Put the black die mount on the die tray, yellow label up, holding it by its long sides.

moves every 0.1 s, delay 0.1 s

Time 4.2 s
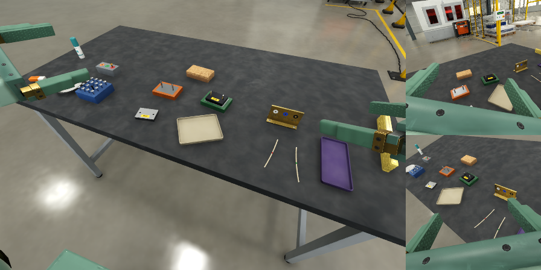C549 R560549307463549579591503541110e630558225 L439537335568510573566537434110e385589255

hold
R500499501
R499497505501501503500
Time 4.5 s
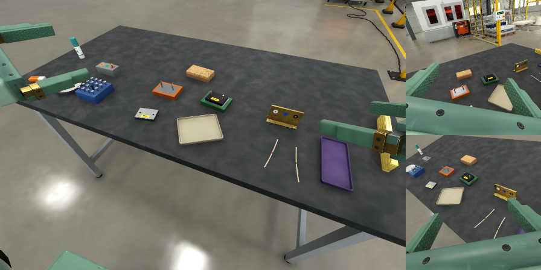C549 R560549307463549579591503541110e630558225 L439537335568510573566537434110e385589255

R497495513501502507500e498501507
R495492523502502511500e497500513 L500499499
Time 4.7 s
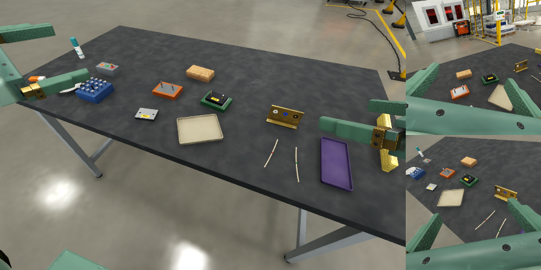C549 R560549309462548579591506541110e630558226 L439537335568510573566537434110e385589255

R493489532503503514500e495502518
R491487540504504517500e492502524
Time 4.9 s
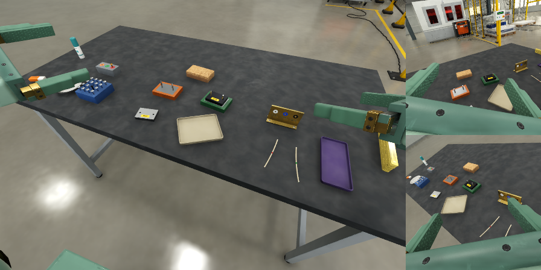C549 R559547315459543580591513539110e629558228 L439537334568510573566537434110e385589255

R488485547505504519500e490501528
R485486553506503520500e488499532
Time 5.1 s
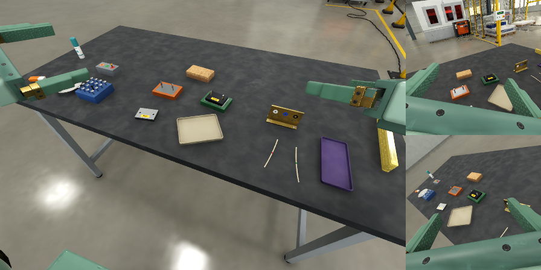C549 R557544324456535583590525537110e627559234 L439537334568510573566537434110e385589255

R481487556507502520500e485497535
R476489557508501518500e482494538
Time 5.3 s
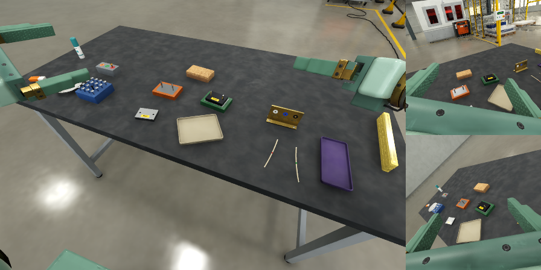C549 R554542333454528584587534536110e624558241 L439537335568510573566537434110e385589255

R470491556509498516500e479490540
R464494552510495512500e475486541
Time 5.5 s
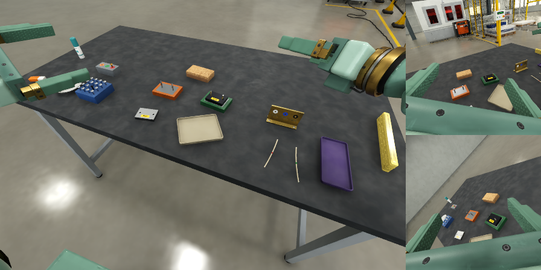C549 R547539349450514586580545539110e620557249 L439537334568510573566537434110e385589255

R458498546511492507500e472482540
R453502538511488502500e469478539
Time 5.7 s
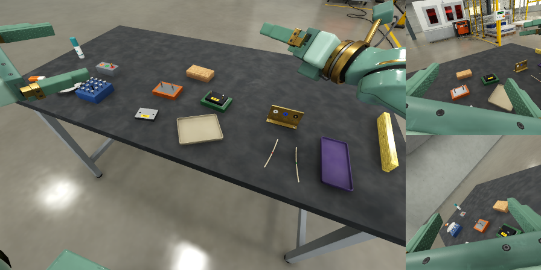C549 R539538360446503584574549546110e615553258 L439537334568510573566537434110e385589255

R450508529510485496500e467475536
R451514521508482491500e465472532
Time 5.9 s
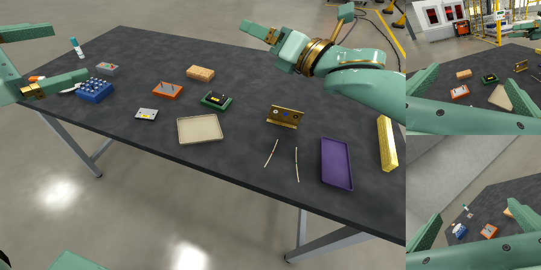C549 R529538368438497578569545557110e608548267 L439537334568510573566537434110e385589255

R456519513506480486500e464469527
R464523506503480481500e463467524
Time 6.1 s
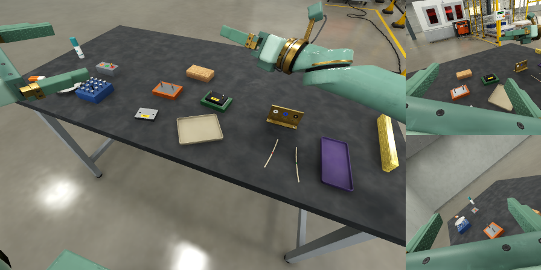C549 R518542372427498568563536569110e601542274 L439537334568510573566537434110e385589255

R475525503500481477500e464467518
R488525501497484474500e465468515
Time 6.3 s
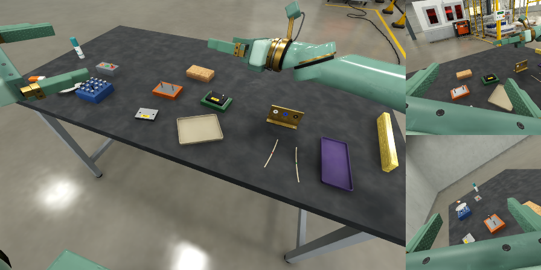C549 R512546373420505560558528576110e593536279 L439537334568510573566537434110e385589255

R500521501496487472500
R509515501495491472500
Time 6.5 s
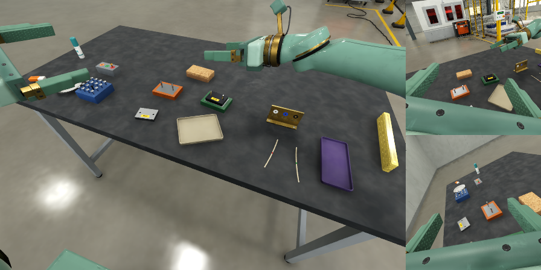C549 R509553374415526546551516584110e585529282 L439537335568510573566537434110e385589255

R515508502494495474500
R519502503494498477500
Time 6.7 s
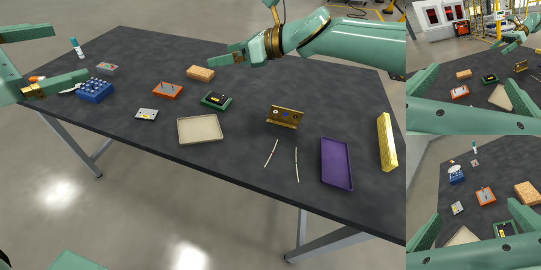C549 R511556374420544540549509587110e578523284 L439537335568510573566537434110e385589255

R519498502495500480500
R517495502497501484500
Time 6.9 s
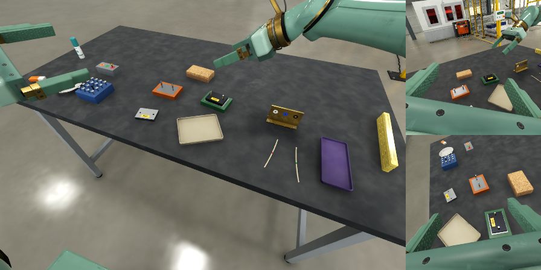C549 R515556375428558537549505587110e572518284 L439537335568510573566537434110e385589255

R512495501498502488500
R507497500499501493500
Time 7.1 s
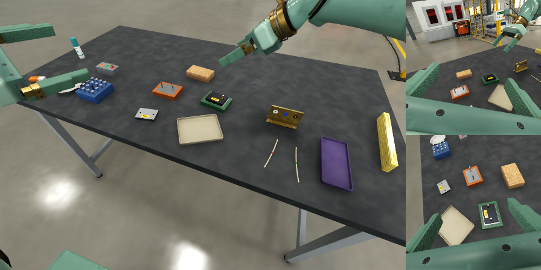C549 R518556375433565536550502587110e568515284 L439537335568510573566537434110e385589255

R503498500
R500499500500500499500
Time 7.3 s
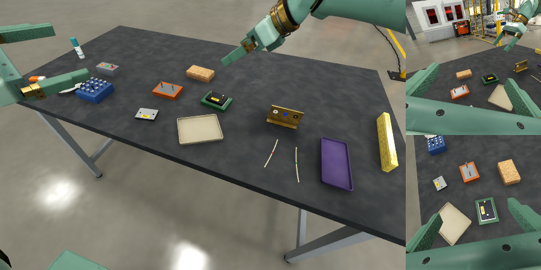C549 R520555375438569536550500586110e567514284 L439537335568510573566537434110e385589255

hold
hold
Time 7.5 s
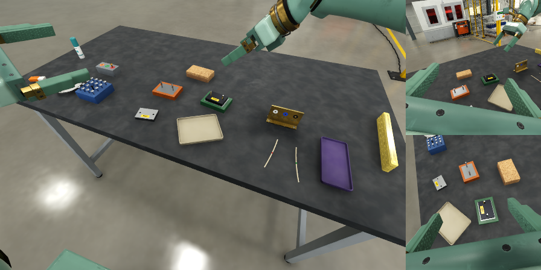C549 R520555375438570536550500586110e566514284 L439537335568510573566537434110e385589255

hold
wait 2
R501499498
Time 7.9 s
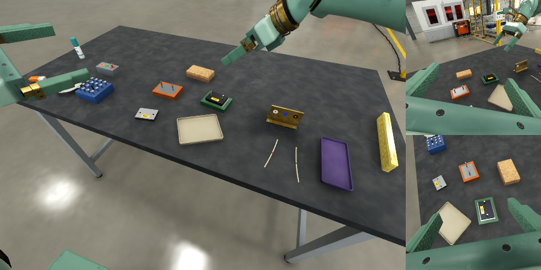C549 R520555376438570537551500586110e566514284 L439537335568510573566537434110e385589255

hold
R500499499
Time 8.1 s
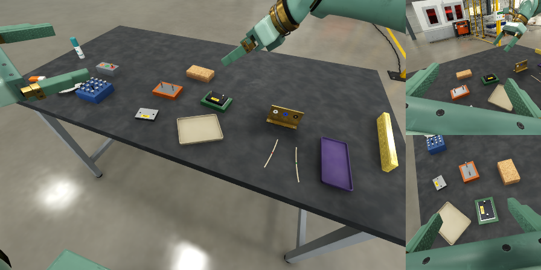C549 R520555375438570537551500586110e567514284 L439537335568510573566537434110e385589255

hold
hold
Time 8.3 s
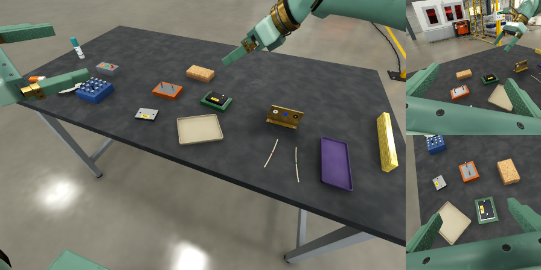C549 R520555375438569537551500586110e567513284 L439537335568510573566537434110e385589255

R500501500e503505501 L500501500
R500507500499500500500e507512503 L500506500e498504499
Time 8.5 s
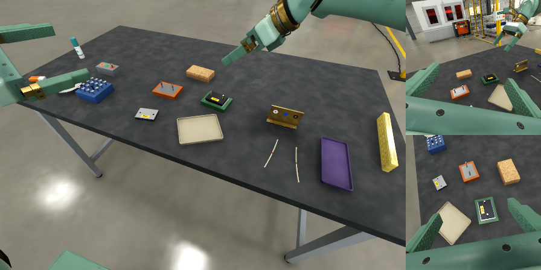C549 R520555375438569537551500586110e567513284 L439537335568510573566537434110e385589255

R501515501e511517504 L501513501e497509498
R501521501e516520505 L501519501e498516499
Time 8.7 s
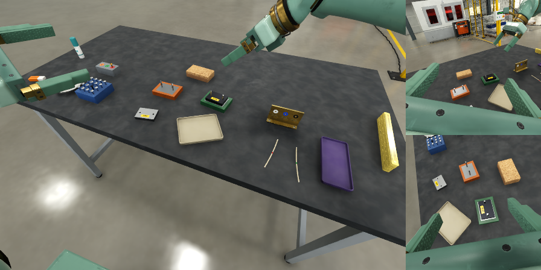C549 R520555375438570536551500586110e568515284 L438537334568510573566537434110e384589254

R501524501500500501500e518522505 L501525502499500500500e501521498
R501528500e518525506 L502533505498500501500e503523497
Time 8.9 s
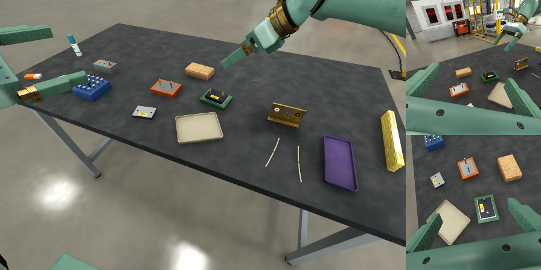C549 R519556373438570536551501586110e570515283 L438537332568510573566537434110e383588251

R500525500e516523506 L503532507497500501500e502521500
R499521500e514521506 L503529508497500501500e501519503
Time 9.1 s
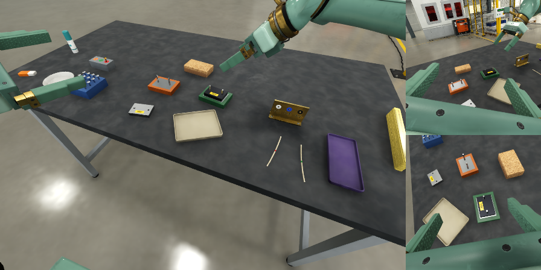C549 R519557371438570536551501586110e574515282 L437539331567512573566536434110e383588248

R500519500e513520505 L502528508497500501500e501518503
R500518499e512518505 L502527507497500501500e501518503
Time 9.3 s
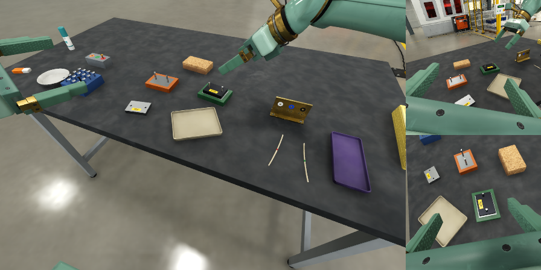C549 R518557369438570536551501586110e576517282 L437541331567513573565535433110e383589247

R500518499e512518505 L503527506497500501500e501518503
R500519499e511519505 L503527507497500501500e500518503
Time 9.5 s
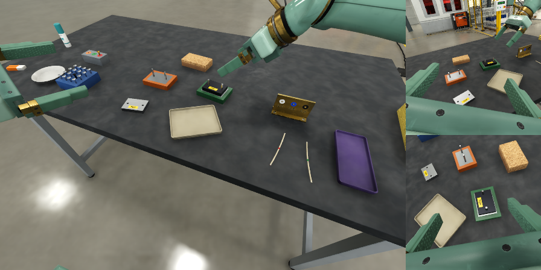C549 R517557366438570536551501586110e578515280 L437543330567516572565534432110e382587245

R500518499e511519505 L502528507497500501500e500517504
R500518499e512520506 L502528507497500501500e500518504
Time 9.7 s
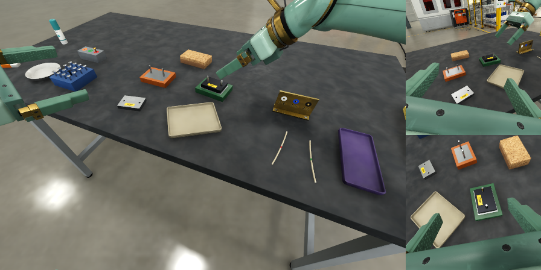C549 R517557365438570536551501586110e580516279 L437545329567518572565533431110e382588244

R500518499e513523506 L503530508497500501500e501519504
R499517499e512522506 L503529508497500501500e501518504
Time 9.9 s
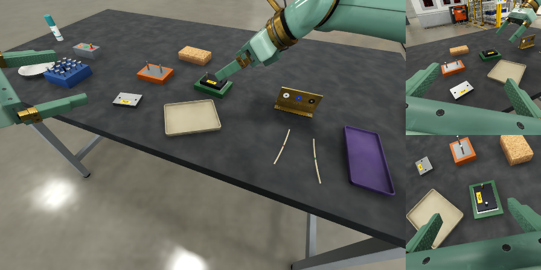C549 R516556361438570536551501586110e582514277 L436547328567520571565531431110e381586241

R499514498e512520505 L502525506497500501500e500517505
R499508498e511517504 L501517503e499515507
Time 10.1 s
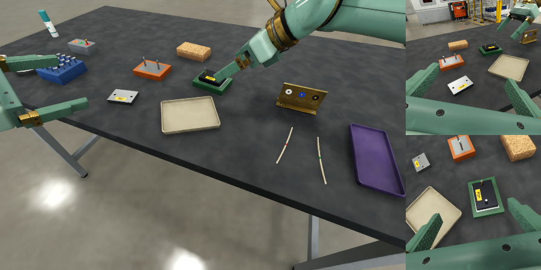C549 R515556358438570536551501586110e583514276 L436548328567522571564530430110e380585239

R499501498501500500500e507511502 L501507501e500508505
hold
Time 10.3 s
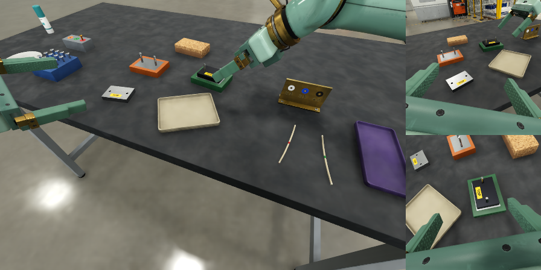C549 R514554356438570536551501586110e585515275 L436549326567524571564529429110e379585239

hold
hold
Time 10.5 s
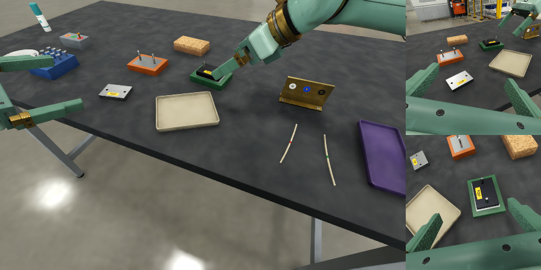C549 R513552355438569537551500586110e585513273 L436547325567524571564530429110e379583238

hold
R497501506500500500487
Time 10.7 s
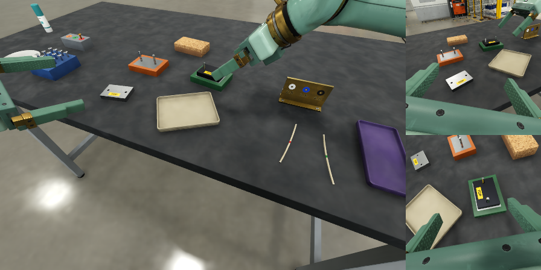C549 R513552355438569537551500586110e586514274 L436548326567524571564530429110e379584238

R492501513500500500473
R487506521
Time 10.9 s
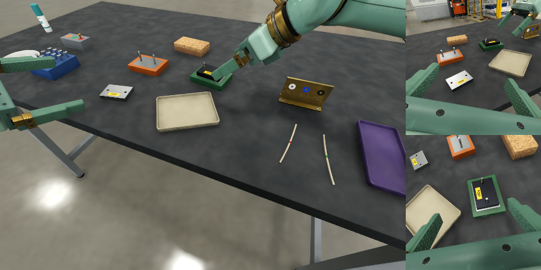C549 R513552356438569537551500586106e584514275 L436548326567524571564530429110e379584238

R484509525500499500487
R484513523
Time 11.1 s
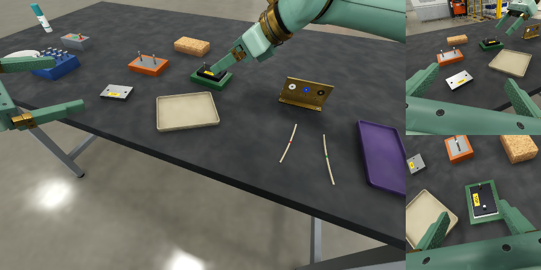C549 R510554361438570536551500586083e579517277 L436548326567524571564530429110e379584238

R486517517
R491518511
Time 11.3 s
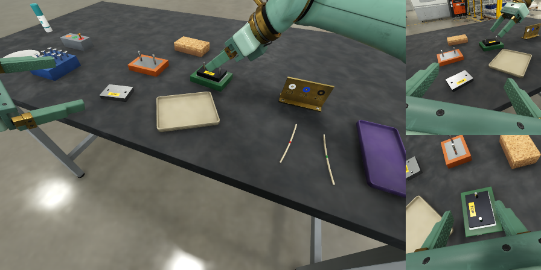C549 R508555365437570535550501587070e570520280 L436548326567524571564530429110e379584238

R495517506
R498513502
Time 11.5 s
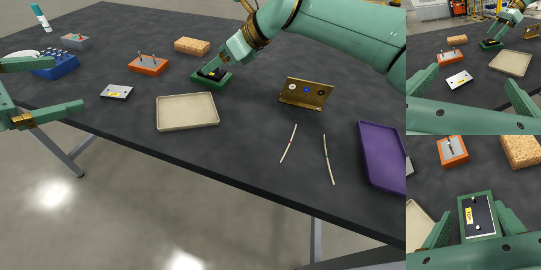C549 R504561368437570535550501587070e565524282 L436548326567524571564530429110e379584238

R499508500
R500503500
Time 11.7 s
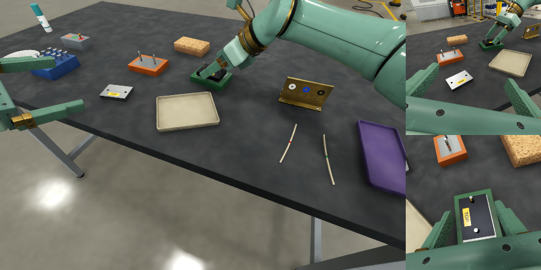C549 R504564369437569536550501587070e564526282 L436548326567524571564530429110e379584238

hold
hold
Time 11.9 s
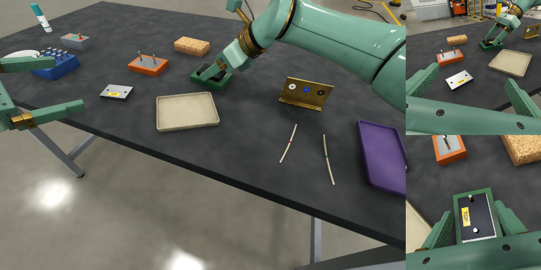C549 R504565369438569536550500587070e564526282 L436548326567524571564530429110e379584238

R500500499500500500466
hold
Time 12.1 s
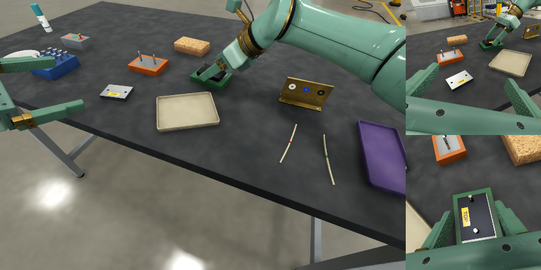C549 R504565369438569536550500587070e564526282 L436548326567524571564530429110e379584238

hold
hold
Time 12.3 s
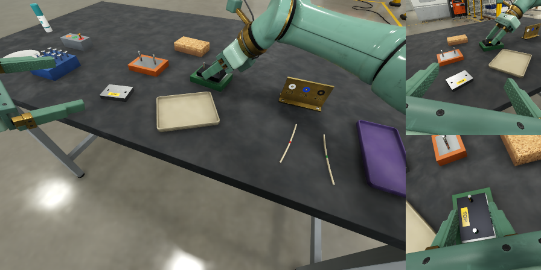C549 R504565369438569536550500587049e564526282 L436548326567524571564530429110e379584238

R500498499
R500495499
R500490499
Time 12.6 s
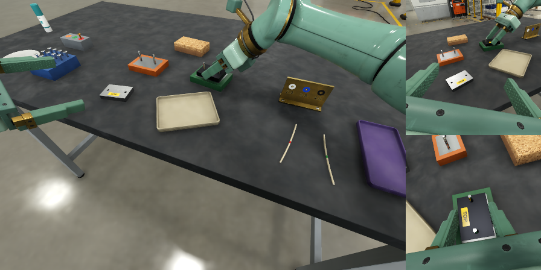C549 R504565369438569536550500587050e564526282 L436548326567524571564530429110e379584238

R500481500
R500476500
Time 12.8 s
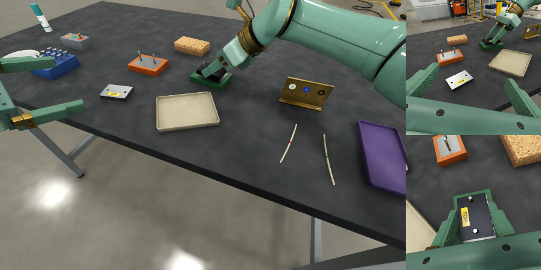C549 R504563369438570536550500587050e564525282 L436548326567524571564530429110e379584238

R500477499
R501481499
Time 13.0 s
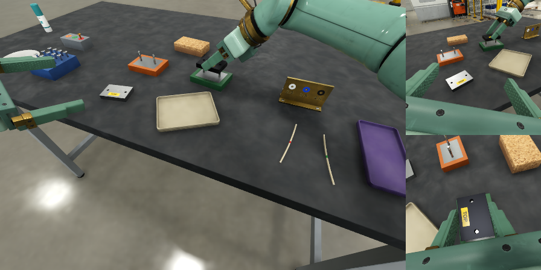C549 R504557369438570536550500587050e563523282 L436548326567524571564530429110e379584238

R501488500
hold
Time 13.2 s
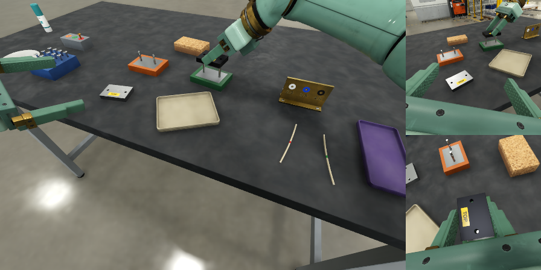C549 R504555369438570536550500587050e563521282 L436548326567524571564530429110e379584238

hold
R500499499
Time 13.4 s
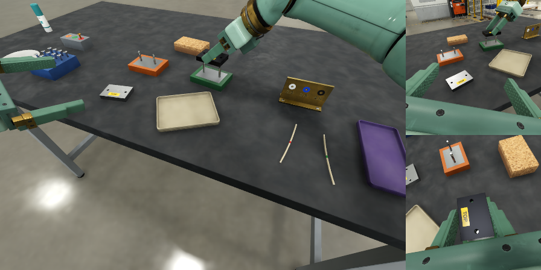C549 R504554369438570536550500587050e562521282 L436548326567524571564530429110e379584238

hold
R500498498500501500500
R497495492500502500500
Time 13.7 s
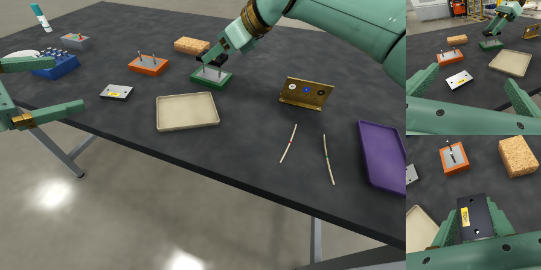C549 R504554369438569536550500587050e562521282 L436548326567524571564530429110e379584238

R493492484500504500500
R488491473500507500500
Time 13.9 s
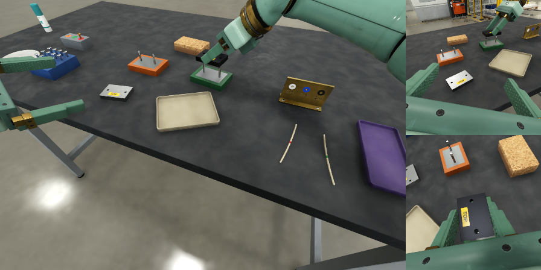C549 R503553368438570537551500586050e564520281 L436548326567524571564530429110e379584238

R483492463501509500500
R479497455501511501500
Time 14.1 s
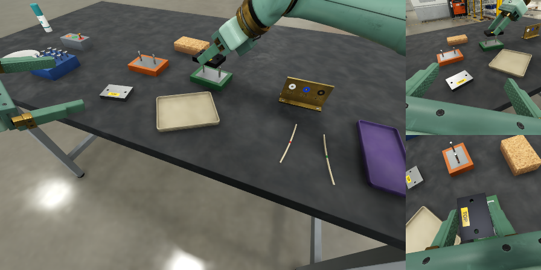C549 R501552363441570540556500583050e570515279 L436548326567524571564530429110e379584238

R478503453500512501500e502454480 Le500500500
R481510456499511501500e487453481
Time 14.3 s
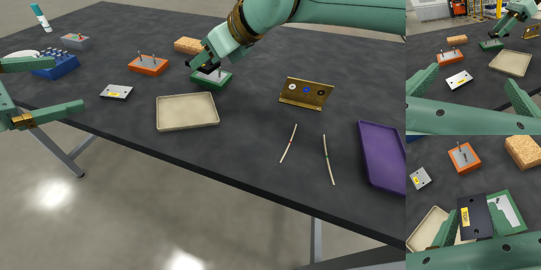C549 R496551354444569546563499578050e575507275 L436548326567524571564530429110e379584238

R484516462499510500500e475458482
R489522472499509500500e473472488
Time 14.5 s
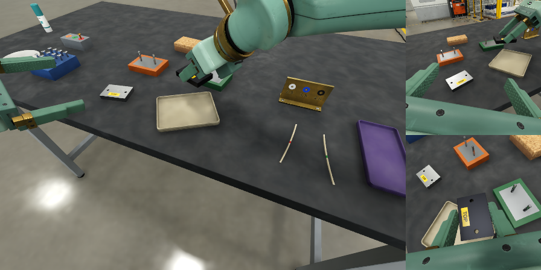C549 R493553347447569550568499573050e572496271 L436548326567524571564530429110e379584238

R493525480498507500500e481490497
R496522488499505501500e494504504
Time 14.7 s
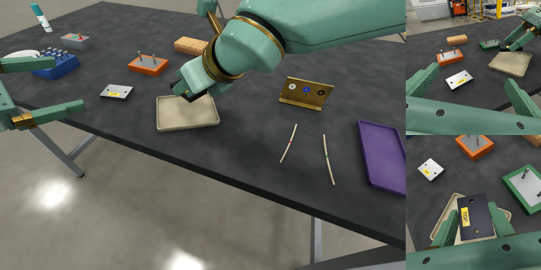C549 R489558338452569554574499567050e566489268 L436548326567524571564530429110e379584238

R498519494500503501500
R499514498
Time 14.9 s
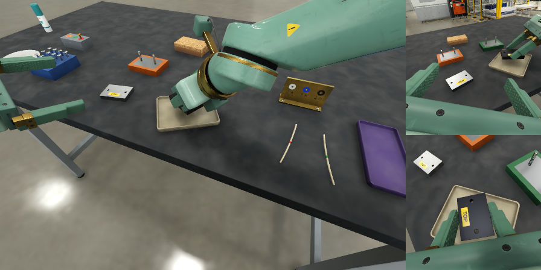C549 R488564336454570555577500564050e564490269 L436548326567524571564530429110e379584238

R499509498
hold
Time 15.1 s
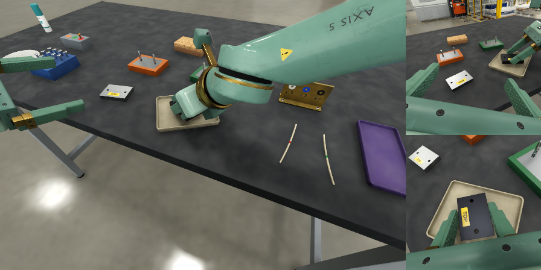C549 R488567335454569556577500564050e565493270 L436548326567524571564530429110e379584238

hold
R500499500
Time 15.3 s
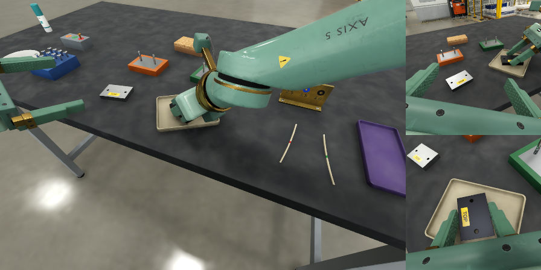C549 R488568335454569556577500564050e565493271 L436548326567524571564530429110e379584238

hold
R500500500500500500514
hold
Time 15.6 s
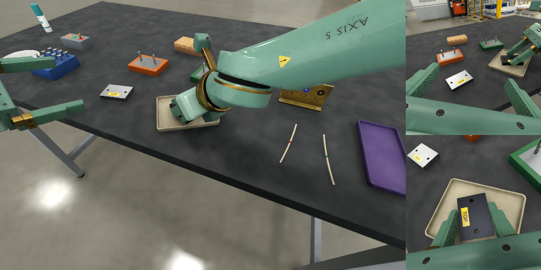C549 R488568335454570555577500564050e565493271 L436548326567524571564530429110e379584238

hold
hold
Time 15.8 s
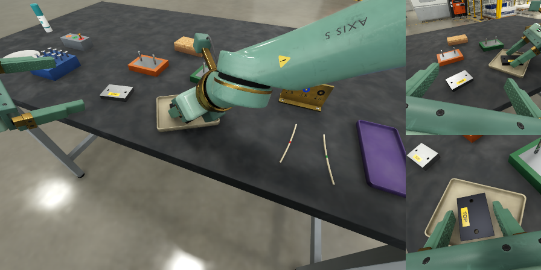C549 R488568335454570555577500564064e565494271 L436548326567524571564530429110e379584238

R500498499
R501492499e504498498
R502484498500500500506e508496496
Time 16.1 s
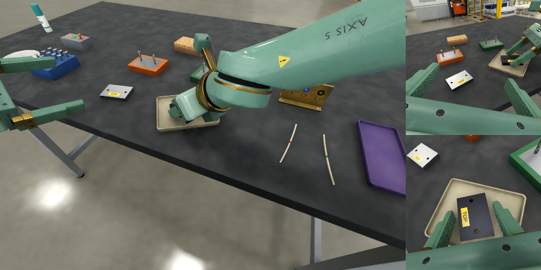C549 R488568335454570555577500564064e565493271 L436548326567524571564530429110e379584238

R504473495e511491492
R506464492500501500505e516489489
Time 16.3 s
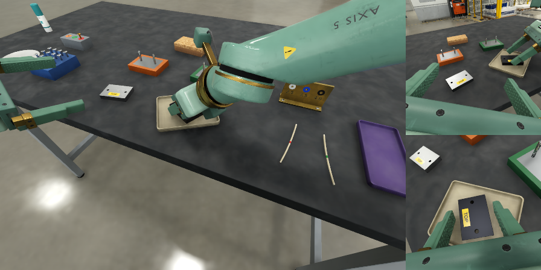C549 R489565335454570555577500564070e567493270 L436548326567524571564530429110e379584238

R508460489e519486485
R510460487500500500505
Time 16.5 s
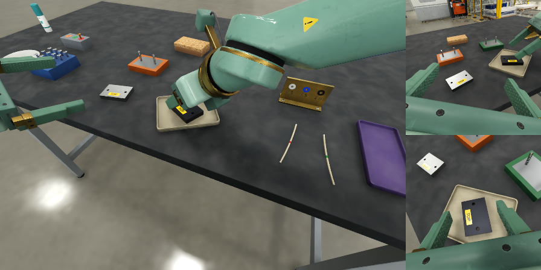C549 R490558333455570556578500563075e570490268 L436548326567524571564530429110e379584238

R510463487
R509469488e520495488
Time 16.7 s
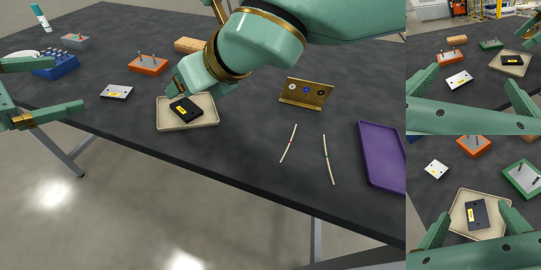C549 R492549330455569556578500563080e574486264 L436548326567524571564530429110e379584238

R507478491e516500493
R505487494
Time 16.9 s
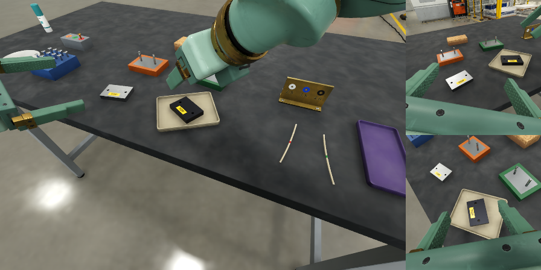C549 R494542328454569556577500563080e578485261 L436548326567524571564530429110e379584238

R502493497
hold
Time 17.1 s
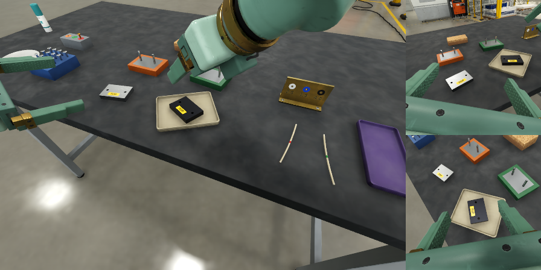C549 R495539326454570556577500563080e580484260 L436548326567524571564530429110e379584238

hold
hold
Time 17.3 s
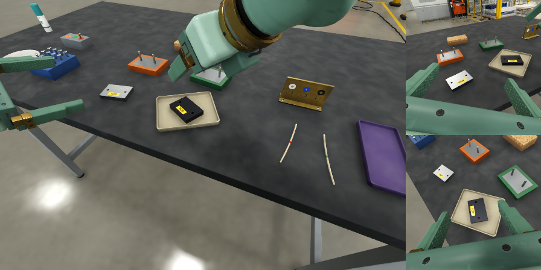C549 R495538326454570556577500563080e580484260 L436548326567524571564530429110e379584238

hold
hold
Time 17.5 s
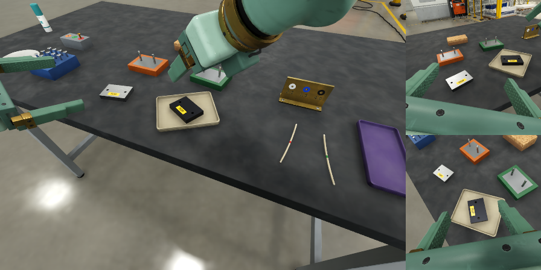C549 R495538326454570555577500563080e580484260 L436548326567524571564530429110e379584238

hold
hold
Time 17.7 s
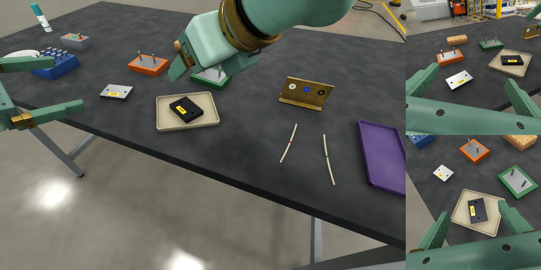C549 R495538326454570555577500563080e580484260 L436548326567524571564530429110e379584238

hold
hold
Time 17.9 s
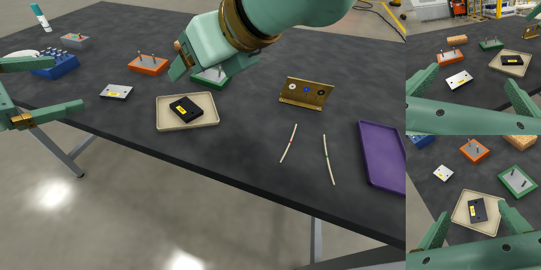C549 R495538326454570555577500563080e580484260 L436548326567524571564530429110e379584238

done
